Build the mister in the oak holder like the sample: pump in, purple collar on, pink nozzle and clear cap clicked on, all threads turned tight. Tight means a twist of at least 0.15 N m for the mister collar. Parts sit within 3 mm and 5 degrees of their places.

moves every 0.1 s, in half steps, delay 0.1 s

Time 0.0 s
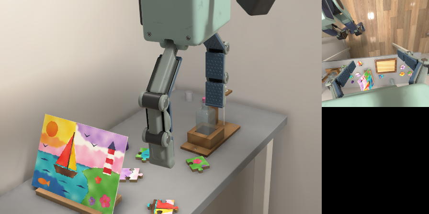C526 R504562362500600500452500412138e582473399

hold
B504503500
B515509500
B528517499
B539524499
B545528499
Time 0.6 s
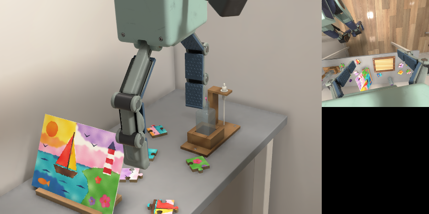C526 R495562362500600500452500412138e575473399

B545527499
B539524499
B528517500
B514509500
hold
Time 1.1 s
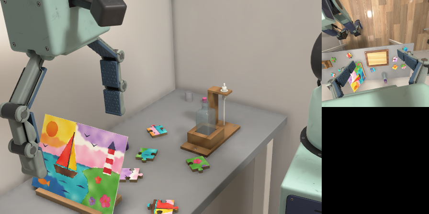C526 R471563361501600500452500412138e549473397

hold
hold
hold
hold
R501500503500500500460
R507502516500500500460
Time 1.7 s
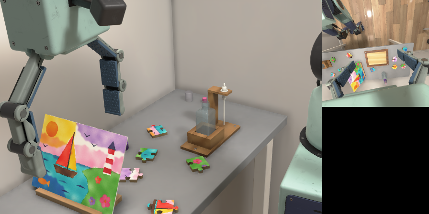C526 R471562361500600500452500412138e549473397

R515506533500500500460
R528510562500502500460
R538516588500502500460
R547518608500502500460
R550520614500502500460
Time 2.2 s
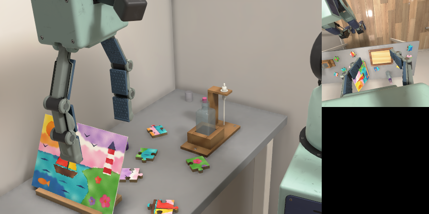C526 R477565373500600500451500413092e556471402

R552520616501504498460
R552520616503504499471
R552520616503504499500
R553520617503504499500
R550520617503504499500
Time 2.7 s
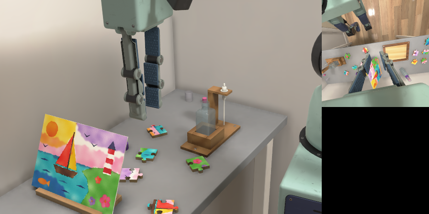C526 R491570405500600499449499414034e573470409

R549520616501504498500
R552520616501504498500
R550522617503504499500
R550520617503504499500
R550520617503506499500
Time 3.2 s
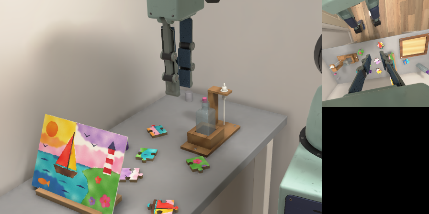C526 R504576436499600499445498416034e580470411

R552522618
R550522617504504498500
R548520618504504498500
R548520618503504499500
R550520617503504499500
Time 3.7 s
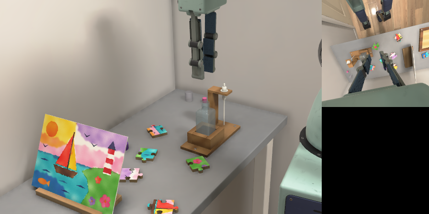C526 R518582468499600499442499419034e571470413

R552522618e404514538
R550526617501504498500e399524551
R545530614e408532566
R539540594e431534568
R528548566
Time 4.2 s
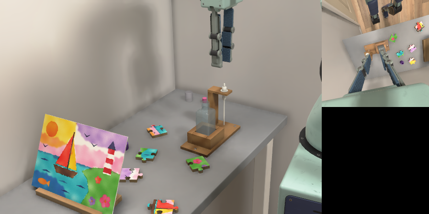C526 R530588496499600498439498421034e547475426

R513546533
R502536513
R497518501503500499500
hold
R498500499
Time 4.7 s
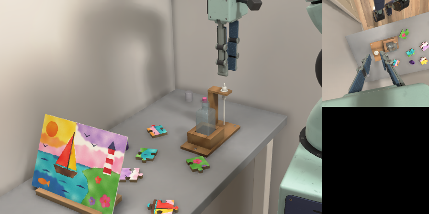C526 R535598508500600499439499421034e539480435

hold
hold
R500500500
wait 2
R493512503500500500494
R488526504
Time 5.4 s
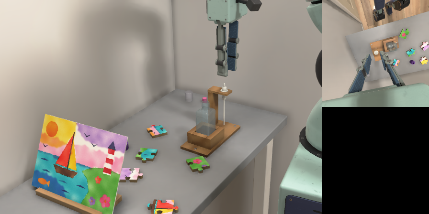C526 R535599508500600500439500421034e539480435

R491544504
R496552502
R500544500
R500528500
R500512500
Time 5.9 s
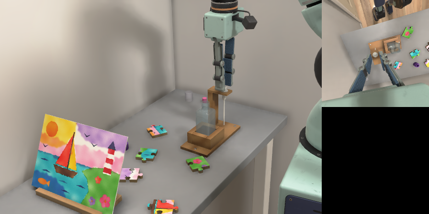C526 R534609509500600499439500421028e535484441

hold
hold
R500500500500500500481
R500500500
hold
hold
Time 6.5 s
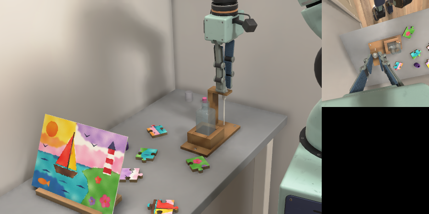C526 R534611509500600500439500421021e534485441

hold
hold
R500482500
R500458500
R500424500
R500396500
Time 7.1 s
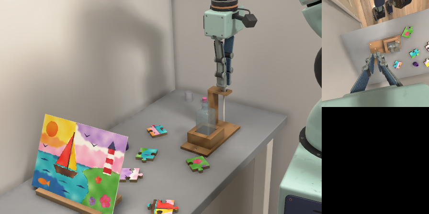C526 R533606509500600500439500421011e536483439

R500386500
R498394496e534476460
R479424478
R457452455
R442484437
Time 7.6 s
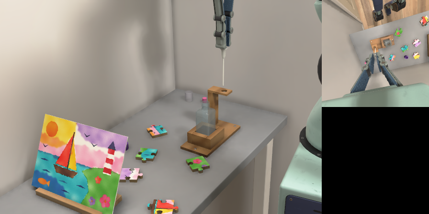C526 R532580507499600500439500421011e546476427

R440508433500500500500
R456522452
R480526476
R494518494
R498506499
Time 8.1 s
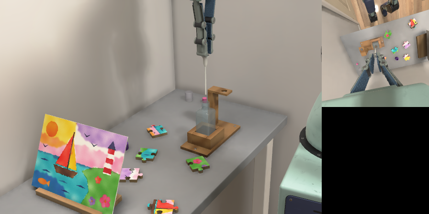C526 R520581494500600500439500421011e550473420

hold
hold
hold
R501512498
R502526497
R502548497
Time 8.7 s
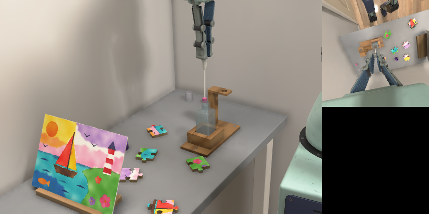C526 R520583493500600500439500421011e549473421

R501566498
R500574500
R500572500
R500558500
R500546500e470516515
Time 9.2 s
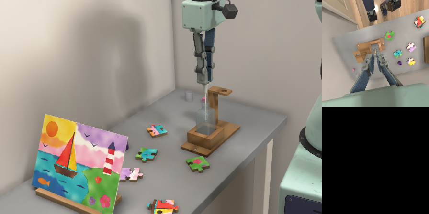C526 R520600493500600500439500421011e540477426

R500534500
R500528500
R501522498
R500518500
hold
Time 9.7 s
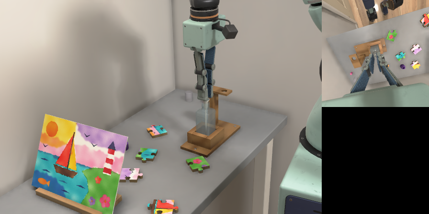C526 R520609493500600500439500421011e535481430

hold
R500500500
hold
R500500500500500500515
R500498500
R500496500
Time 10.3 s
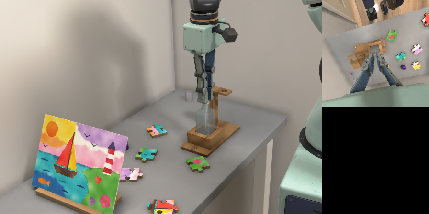C526 R520611493500600500439500421011e534481430

hold
hold
hold
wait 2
R500486500500500500524
R498470499
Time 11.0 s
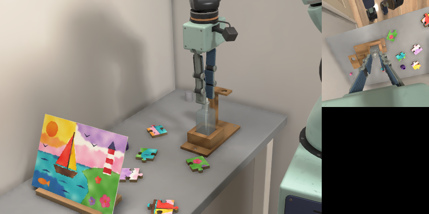C526 R520610493500600500439500421026e534481430

R493458500
R481458500
R452478499
R421504499
R401528498
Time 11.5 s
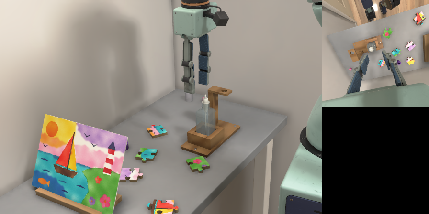C526 R513601493500600500439500421050e537479426

R392540497
R389544498e424548510
R388548500e424554510
R391552499e430556511
R396554498501502503500e436560513
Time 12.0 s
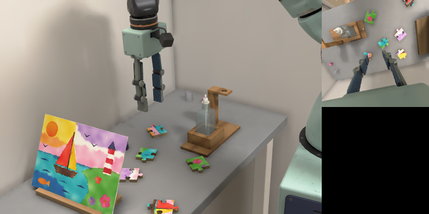C526 R483613492501600500439500421050e518491429

R415558497
R436558498
R467546501
R490532501
R501516503
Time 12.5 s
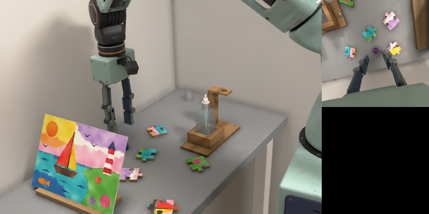C526 R466627492500600500438500421050e504505432

R502506501
hold
hold
hold
hold
R499512497500500500492
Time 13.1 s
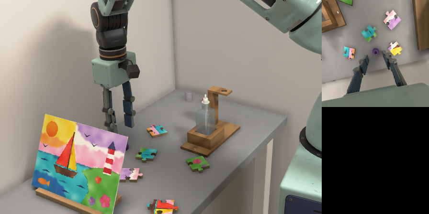C526 R466628492500600500439500421050e504505433

R499528497
R499544497
R500550500
R500542500
R500524500
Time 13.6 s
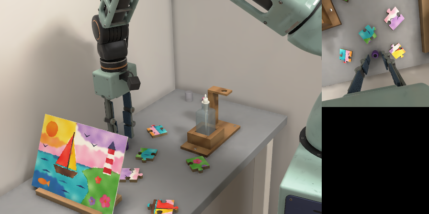C526 R466635491500600500438500421042e501510435

R500510500
hold
hold
R500500500500500500470
hold
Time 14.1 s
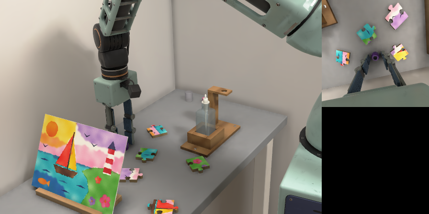C526 R466640491500600500439500421042e500511436

hold
hold
hold
hold
hold
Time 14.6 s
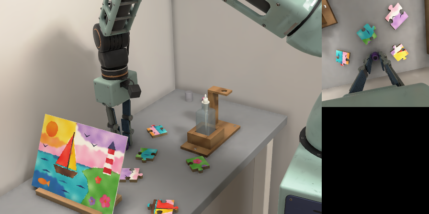C526 R466640491500600500439500421026e500511436

hold
R500484500
R503466499500498500500
R512448500500488500500
R525438501498476499500
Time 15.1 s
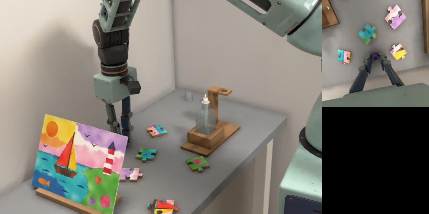C526 R466638491500600500439500421025e502509435

R544438501498454499500e541450494
R556446501500432500500
R558456500500420500500
R555462503501414498500
R552466503499412497500
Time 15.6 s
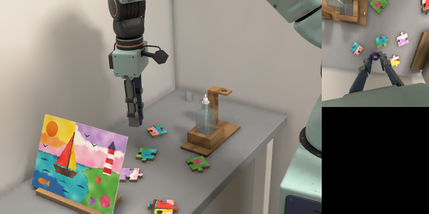C526 R478621491499600500484500401025e514495435

R550468502499410497500
R548470501500408500500
R548472501500408500500
R548472501500408500500e547474503
R547472500498408499500
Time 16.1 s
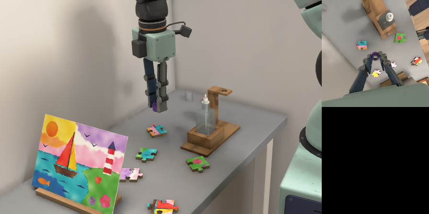C526 R492613492499600500564501423025e530485438

R547472500498408499500
R549472504501410498500
R550470502500410500500
R549470500500414500500
R539480501500438500500
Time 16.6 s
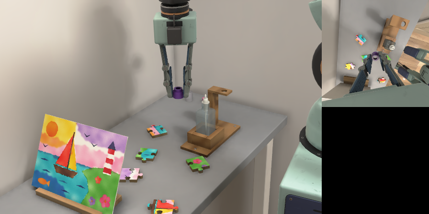C526 R503606493500600500599500490025e544479437

R523490500500462500500
R516494500499474497500
R516492500499478497500
R516492500500478500500
R516494500500478500500e531496507
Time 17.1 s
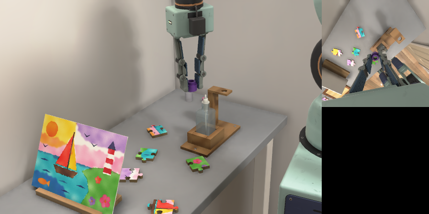C526 R512601493500600500593500537025e550477435

R518494501500478500500e549498520
R521496504499478502500e559500526
R521500501499478502500e560502529
R522504499500478500500e560506532
R519508500500480500500e556510532
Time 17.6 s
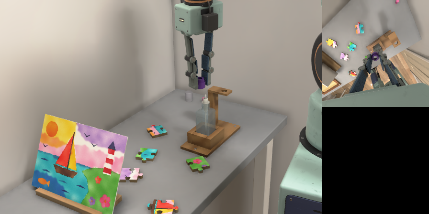C526 R517600493500600500583500556025e562476440

R512516500499488502500e538512530
R504520500e521512527
R499514502e510508515
hold
hold
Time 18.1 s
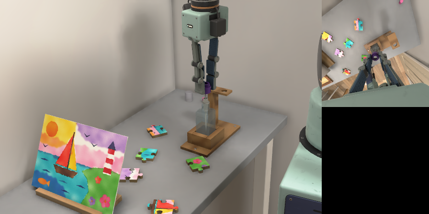C526 R520604493500600499577501564025e571479447

hold
hold
R501510498
R502520497e505506515
R501526498e510512525
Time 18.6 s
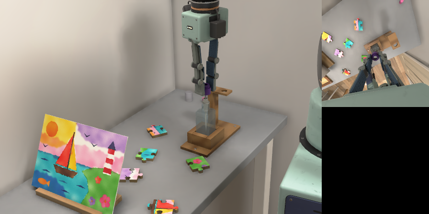C526 R520605493500600500577500563025e571479447

R501528498e515516530
R500524500e512514526
R500518500e507510519
R500514500e504508512
R500512500e501506510
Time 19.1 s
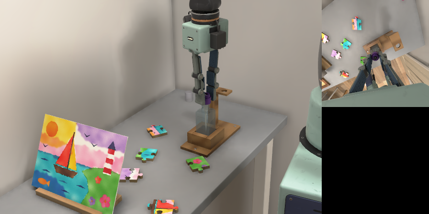C526 R520611493500600500577500563025e574482454

R500514500
hold
hold
R501504498
R501496498
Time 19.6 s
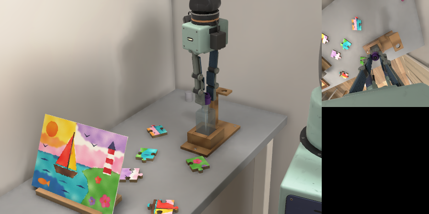C526 R520611493500600501577500563025e574483454

R500494500
R501492503
hold
R500500500
R500506500
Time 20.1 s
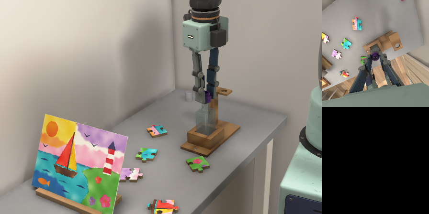C526 R520610493500600500577501563025e575482454

R500510500
R500512500
R500512500
hold
hold
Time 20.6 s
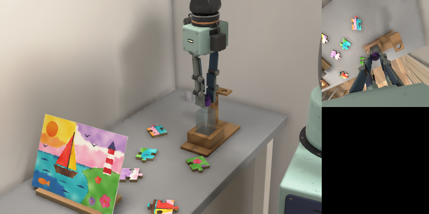C526 R520612493500600499577501563025e574483455

hold
R501502498501524498500
R500502500501552498500
R500502500500582500500
R500502500500600500500
R500502500500610500500
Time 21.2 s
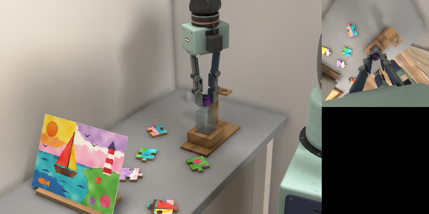C526 R520612493499600500595501533025e571482453

R498502499499610497500
R498502499498610499500
R499502502498610499500
R499502502498610499500
R499502502498610499500
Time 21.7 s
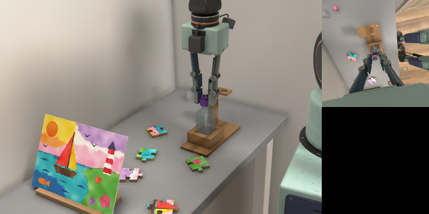C526 R520612493499600500576500435025e564480449

R500502500500610500500
R500502500500612500500
R499502502498612499500
R499502502498610499500
R499502502500610500500
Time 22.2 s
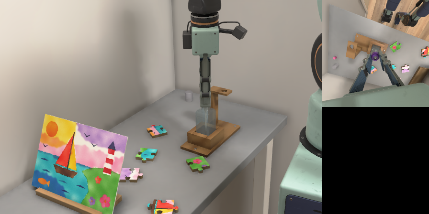C526 R520612493500600500483500401025e557479445

R500502500499610502500
R499502502499608502500e489502495
R499502502500610500500
R500502500500612500500
R500502500501610503500
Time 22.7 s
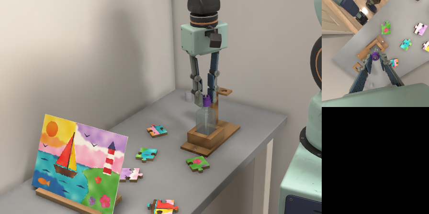C526 R520612494501600500411500455025e552479442

R500502500501610503500
R500502500502610501500
R497502501500610500500
R500502500502610501500
R500502500502610501500
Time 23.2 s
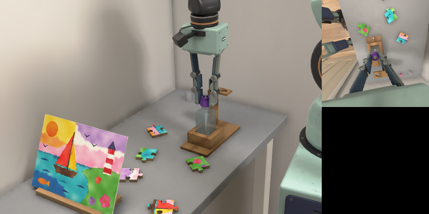C526 R520613493501600499422501562025e547479439

R500502500502610501500
R500502500502610501500
R500502500503610499500e485502491
R500502500501610498500
R500502500500610500500
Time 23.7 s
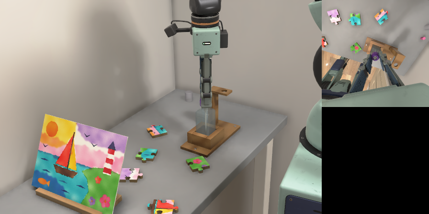C526 R520613493500600499503501600025e542480436

R500504500501612498500
R500502500501608498500
R500502500501586498500
R500504500501562498500e470510484
R500502500501534498500
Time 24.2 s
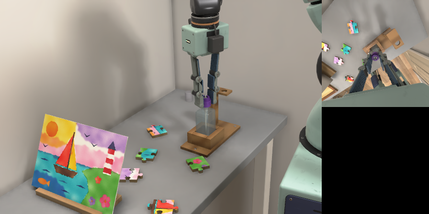C526 R520613493499600500589501545025e536481433

hold
hold
R502502501500498500511
hold
R500502500
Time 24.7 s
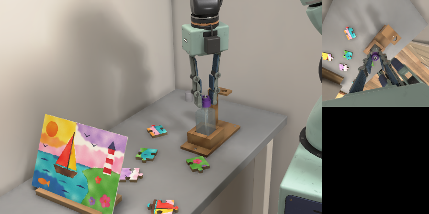C526 R520613493499600500595501531027e533482432

hold
R498500499500496500500
R498500503500476500500e487504494
R497498505500450500500
R496500502500420500500
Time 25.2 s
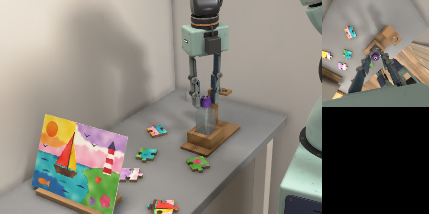C526 R520613493499600500592501538036e532482431

R501500503500400500500
R502500501500392500500
R500498500500390500500
R501498498500390500500
R501500498500390500500
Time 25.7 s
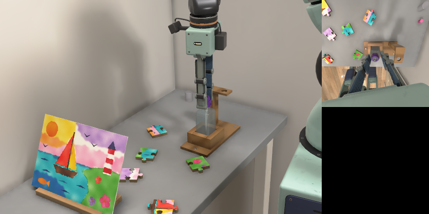C526 R520613494500600500537500593036e537481434

R500500500500390500500
R500500500500390500500
R500500500499390502500
R500500500499390502500
R500500500500390500500
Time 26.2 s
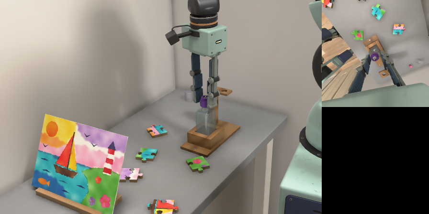C526 R520613493500600500431500572036e544480438

R500500500500390500500
R500500500500392500500
R502500501500390500500
R501500498500390500500
R501500498500390500500
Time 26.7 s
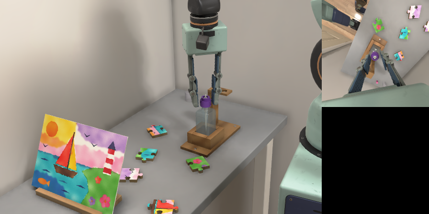C526 R520613494500600500401500488036e549479441

R500500500500390500500
R500500500500390500500
R500500500500390500500
R501500498500390500500
R500500500500390500500
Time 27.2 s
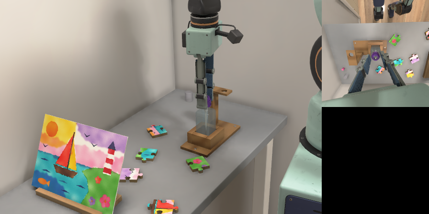C526 R520613493500600500460500408036e554479443

R500500500500390500500
R500500500500390500500
R501500498500388500500e527504517
R500500500500390500500
R502500501500392500500
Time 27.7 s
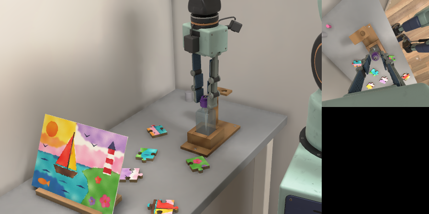C526 R520613493500600500567500426036e560480447

R500500500500390500500
R501500498500390500500
R501500498500390500500e532508520
R500500500500394500500
R500500500500414500500
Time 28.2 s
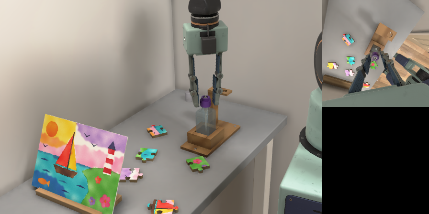C526 R520613493500600500600500510036e567481451

R500500500500438500483e524508515
R500500500499466502500
hold
hold
hold
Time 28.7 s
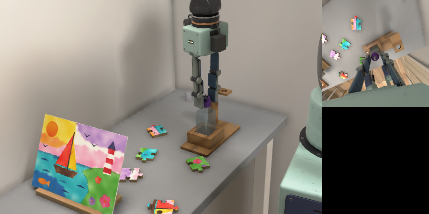C526 R521613493500600499577501564036e572483455

hold
hold
hold
R500500500500504500500
R500502500500526500500
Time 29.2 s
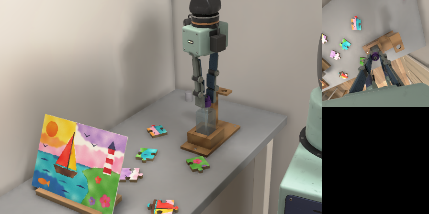C526 R520613493500600499577501564026e572483455

R500502500500554500500
R500502500500584500500
R500502500500604500500
R500502500500612500500
R500502500500614500500
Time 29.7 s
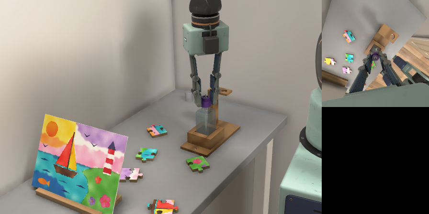C526 R520613493500600500600501510026e568481451

R499502502500614500500
R499504502500616500500
R499504502500616500500
R499504502500614500500
R499504502500614500500
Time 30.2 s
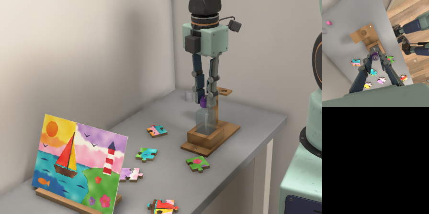C526 R520613493500600500555500417026e560480447

R499504502500614500500
R499504502500614500500
R499504502500614500500
R499504502500616500500
R499504502500616500500
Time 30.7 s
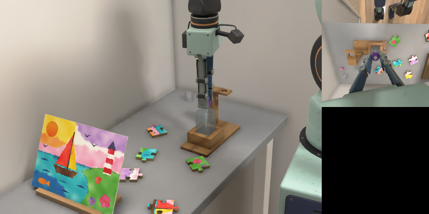C526 R520613493500600500463500407026e554479444

R499504502500614500500
R499504502500614500500
R499504502500614500500e485500493
R499504502502614501500
R499504502502616501500
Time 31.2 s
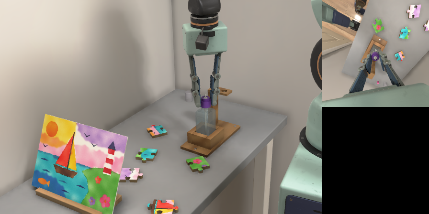C526 R520613493500600499400500500026e549479441

R497504501500616500500
R497504501500614500500
R497504501500614500500
R499504502502616501500
R499504502502616501500
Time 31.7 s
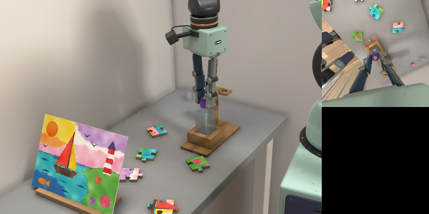C526 R520613493500600499454501589026e543480438

R499504502502614501500
R497504501501612498500
R497504501501600498500
R499504502500586500500
R499504502500566500500e489504495
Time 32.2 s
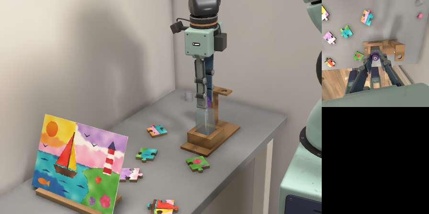C526 R520613494500600500553500585026e536481434

R500504500500546500504
R500504500500524500500
hold
hold
R501504498500502500504
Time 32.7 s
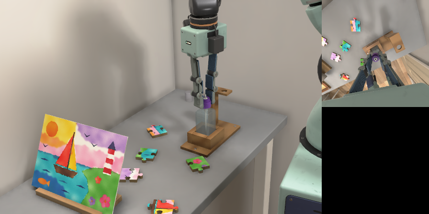C526 R519613494500600500579500561025e534482433

hold
hold
hold
hold
R500504500498500499511
hold
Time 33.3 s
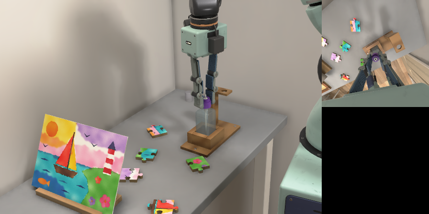C526 R520613494499600500580500560025e534482433

hold
hold
R501500498
hold
hold
R500482500
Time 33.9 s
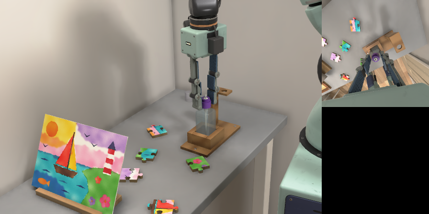C526 R520614494500600500580500560036e534482433

R500462500
R501444503
R502440513500496500500
R504462544500488500500
R506492574500478500500
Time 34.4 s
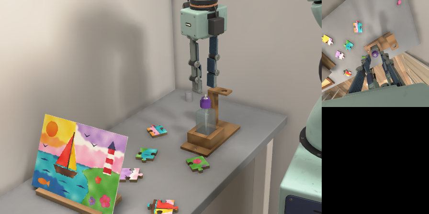C526 R520602496499600500578501562036e539479429

R506522597500468500500
R507536605500460500500
R509540601498458496500
R510538595495458492500
R508538591494458487500
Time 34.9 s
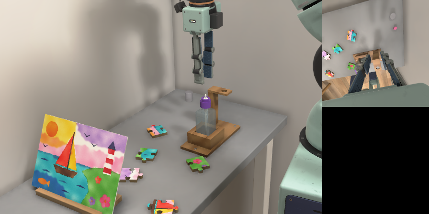C526 R522608522502600498554501584036e531490448

R509538592494458482500
R507542596494460480500
R508546594496466479500
R507554584499472483500
R507558570500480488500
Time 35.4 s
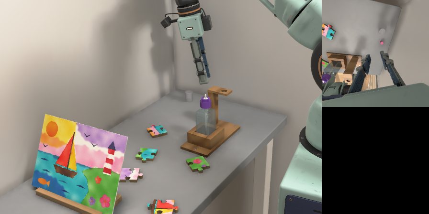C526 R524620547521598495521501598036e525514470

R505550543501490494500
R501538517
R498518503
R499504502502500501500
hold
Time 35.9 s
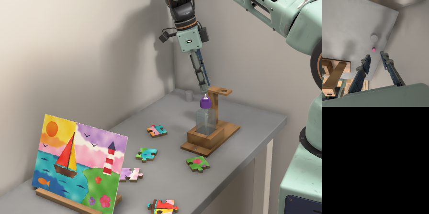C526 R524630554526597496514500599036e524529478

hold
hold
R497510498500500500492
R496524495
R495538497
R497544498
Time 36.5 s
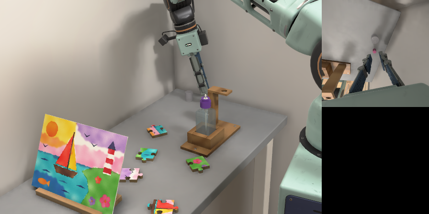C526 R524633554526597496514500599028e524530478

R500536500
R500522500
R500508500
hold
hold
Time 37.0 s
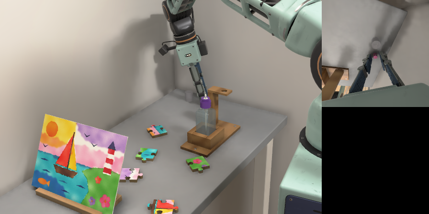C526 R524640554526597496514500599028e523534479

hold
R500500500500500500471
hold
hold
hold
hold
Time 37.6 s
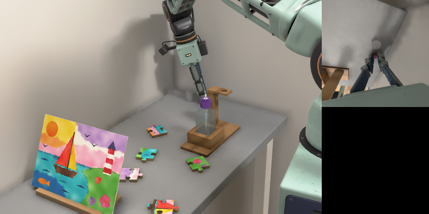C526 R524640554526597496514500599013e523534479

hold
hold
hold
R500484500
R499462497
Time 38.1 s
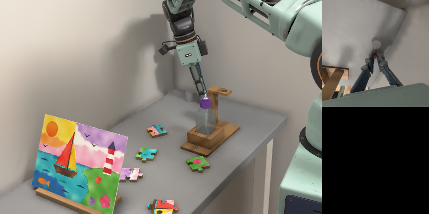C526 R524640554526597496514500599012e523534479

R498430487
R497408470
R494400440
R492410413
R491424396
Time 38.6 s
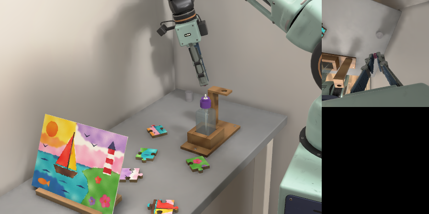C526 R523623549525597497514500599012e522518471

R490436389
R490446382e515416411
R490450382
R490454382
R490462386
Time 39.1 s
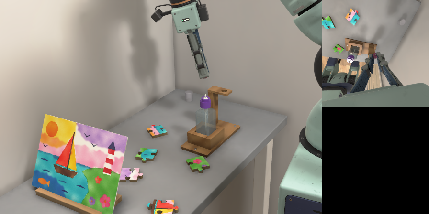C526 R521605520525597497514499599012e525492445

R490482400
R495502424
R495518457498500499500
R498526485
R498518499
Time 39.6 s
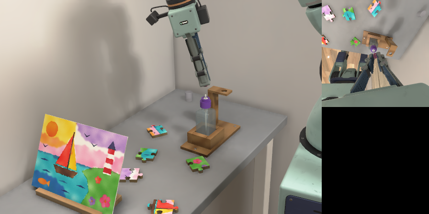C526 R519599494525597497514500599012e531483430

hold
R500500500
hold
hold
hold
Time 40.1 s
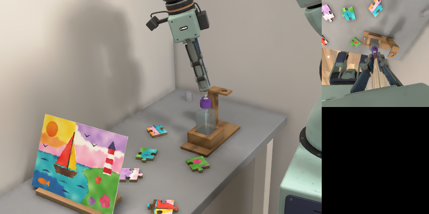C526 R519603494525597496514500599012e530484431

R501504498
R501508498
R501510498
R501508498
R500510500
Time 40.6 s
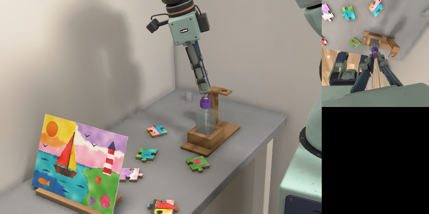C526 R519604493525597496514500599012e529484431

R498514499
R498516499
R498518499
R498524499
R498528499
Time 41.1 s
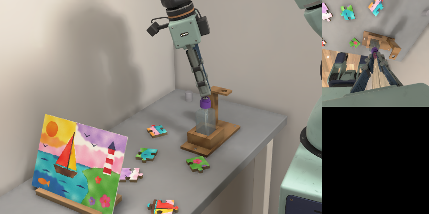C526 R519606493526597497514500599012e528485432

R498526499
R498522499
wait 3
R498516499
R498508499
R498504499
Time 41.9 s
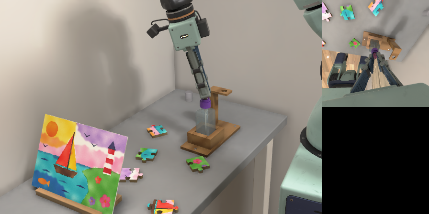C526 R519607493526597497514500599012e527485432

R498502499500500500527
R500500500
hold
hold
hold
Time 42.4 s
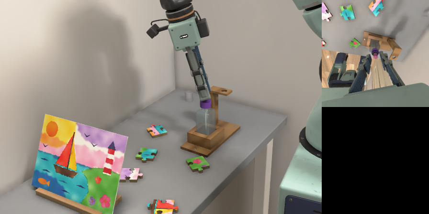C526 R519607493526597496514500599038e527485432

hold
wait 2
R500484500500500500508
R499466502500498500500
R499458513501492503500
R498462527500484504500
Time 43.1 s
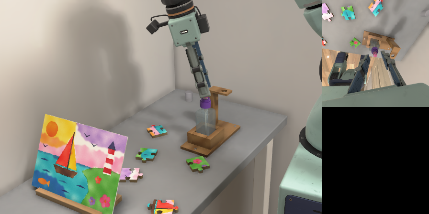C526 R519603493526597497513500599047e529484431

R498482550499464506500
R493504569498444511500
R494518576498432515500
R495522574497426517500
R495522570495420516500
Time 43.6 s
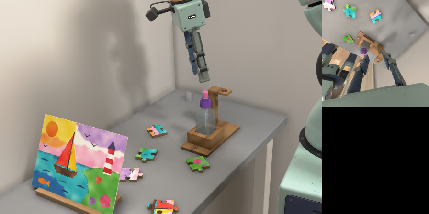C526 R518600507517598504474501597048e533483437

R494524567492418514500
R494524567491416511500
R496524565489416510500
R496524565491414506500
R496526568495412504500
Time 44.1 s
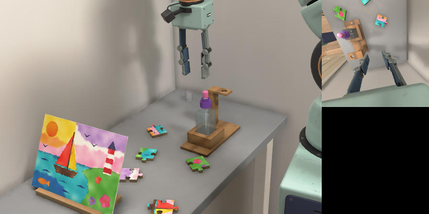C526 R516606526502600502414501551048e539490454

R495526570498412503500
R496528572499414502500
R497532578502416501500
R494538579502422501500
R495546574502436501500
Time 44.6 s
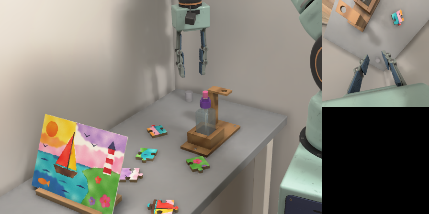C526 R515614545500600499404500473048e543504473

R496552561502454501500
R497546536502474501500
R498536515502490501500
R498518503
R500506500
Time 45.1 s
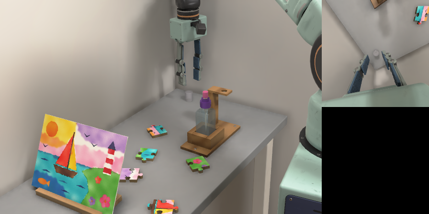C526 R514625558500600499420499440048e544521484

hold
hold
hold
R497512501500500500492
R493526503
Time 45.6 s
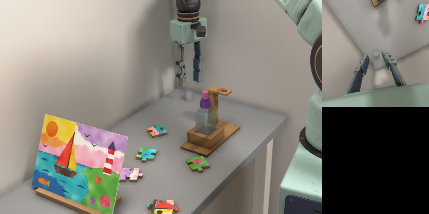C526 R514627559500600500420500440048e544521484

R493542503
R499548502
R500540500
R500524500
R500510500
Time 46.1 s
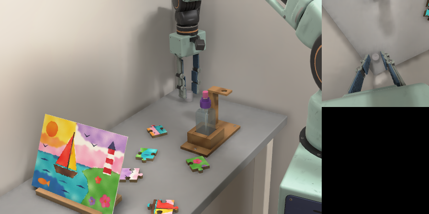C526 R513637559500600499420499440040e542527486

hold
hold
R500500500500500500481
hold
hold
hold
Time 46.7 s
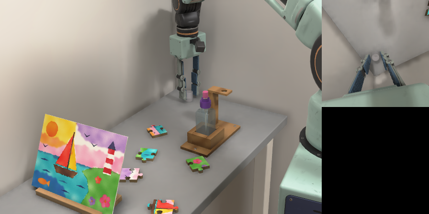C526 R513638559500600500420500440037e542528487

hold
hold
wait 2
R500484500
R499468497
R501446487
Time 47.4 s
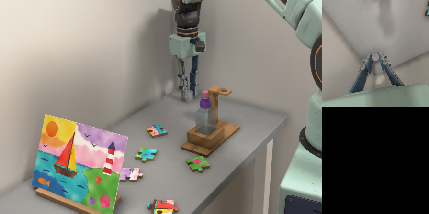C526 R513638559500600500420500440025e542527486

R503434469
R506426440
R508432414
R509436400e521402431
R511440394498500499500
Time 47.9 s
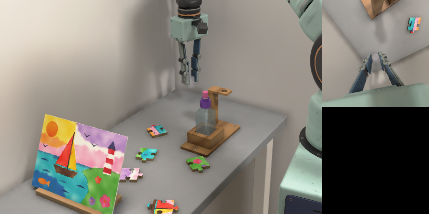C526 R514620547499600501420500440025e545507476

R512444392
R510446391
R509444393
R509446396
R508450397
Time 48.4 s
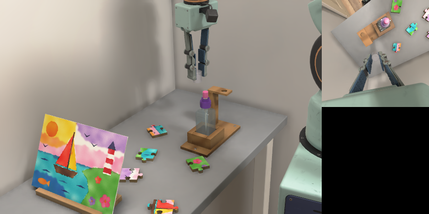C526 R517606521499600501420500440025e551484452

R509458400
R508478418
R506500440
R502518471
R499524490
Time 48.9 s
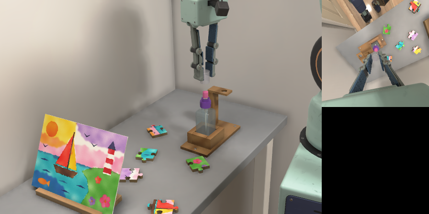C526 R520596494499600501420500440025e558475433

R499516497
R500506500
hold
hold
hold
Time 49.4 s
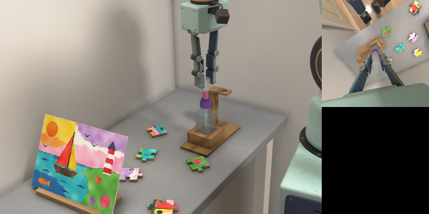C526 R520599493500600500420500440025e557475434

hold
R499510502
R501520503
R501526503
R500524500
R500520500
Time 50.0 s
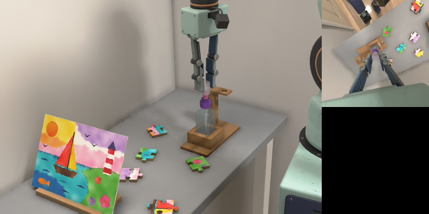C526 R520602493500600500420500440025e556476437

R500514500
hold
R500504500
hold
hold
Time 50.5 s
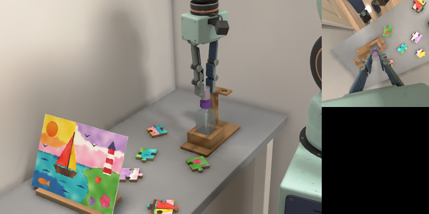C526 R520606493500600500420500440025e555477438

R500500500
hold
hold
hold
R500500500500500500511
hold
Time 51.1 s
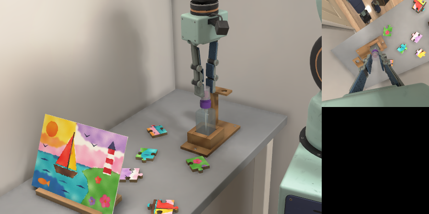C526 R520606493500600500420500440025e555477438

hold
hold
hold
hold
R500490500
R501480498
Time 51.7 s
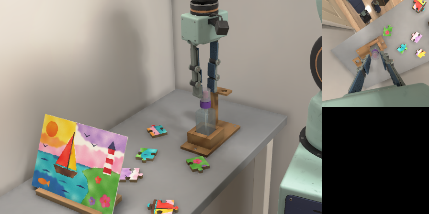C526 R520606493500600500420500440036e555477438

R503476499
R502480501
R500488500
R500496500500500500464
R500500500
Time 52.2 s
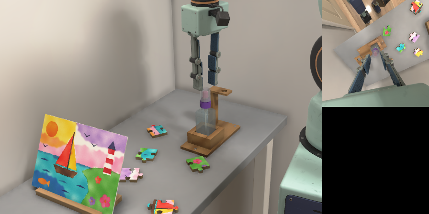C526 R520601493500600500420500440036e556475435

hold
hold
hold
hold
R500502500
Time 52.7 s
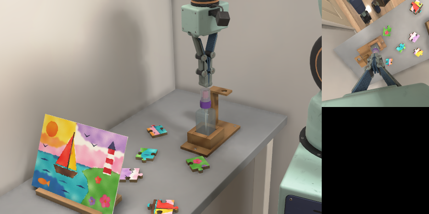C526 R520601493499600500420500440000e556475435

R500508500
R500514500
R500516500
R500516500
R500516500
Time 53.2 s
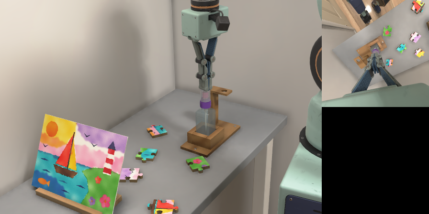C526 R520603493500600500420500440000e555476437

R500522500
R500526500
R498530499
R500532500
R500534500
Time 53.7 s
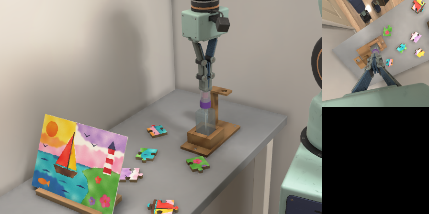C526 R520604493499600500420500440000e555476437

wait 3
R500520500
R500504500
R500470500
R502430497
R507402488
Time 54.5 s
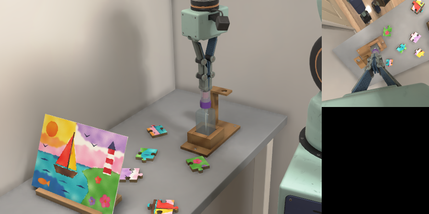C526 R520603493500600500420500440000e556476435

R512398479498500499540
R519416469498500499540
R524438461498500499540
R520466463498500499540
R512484477500500500540
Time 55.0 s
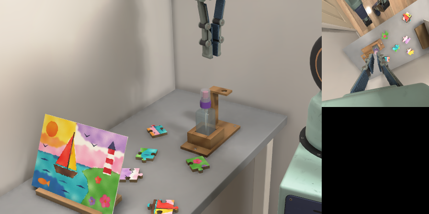C526 R524578487499600500420500440019e565471419

R506496490500500500540
R502498497498500499533
hold
hold
hold
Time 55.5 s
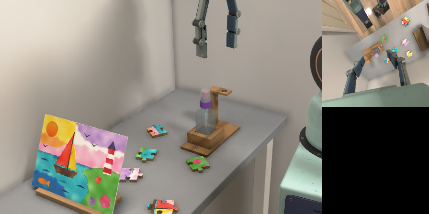C526 R526576483500600500420500440080e567470415

hold
hold
hold
hold
hold
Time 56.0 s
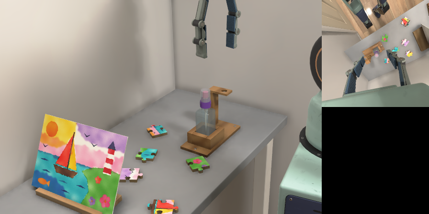C526 R526576483500600500420500440080e567470415

hold
hold
hold
hold
hold
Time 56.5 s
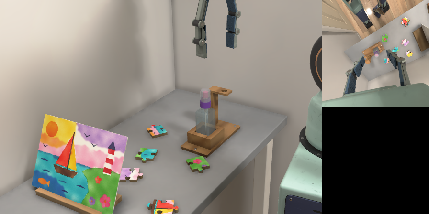C526 R526576483500600500420500440080e567470415

done
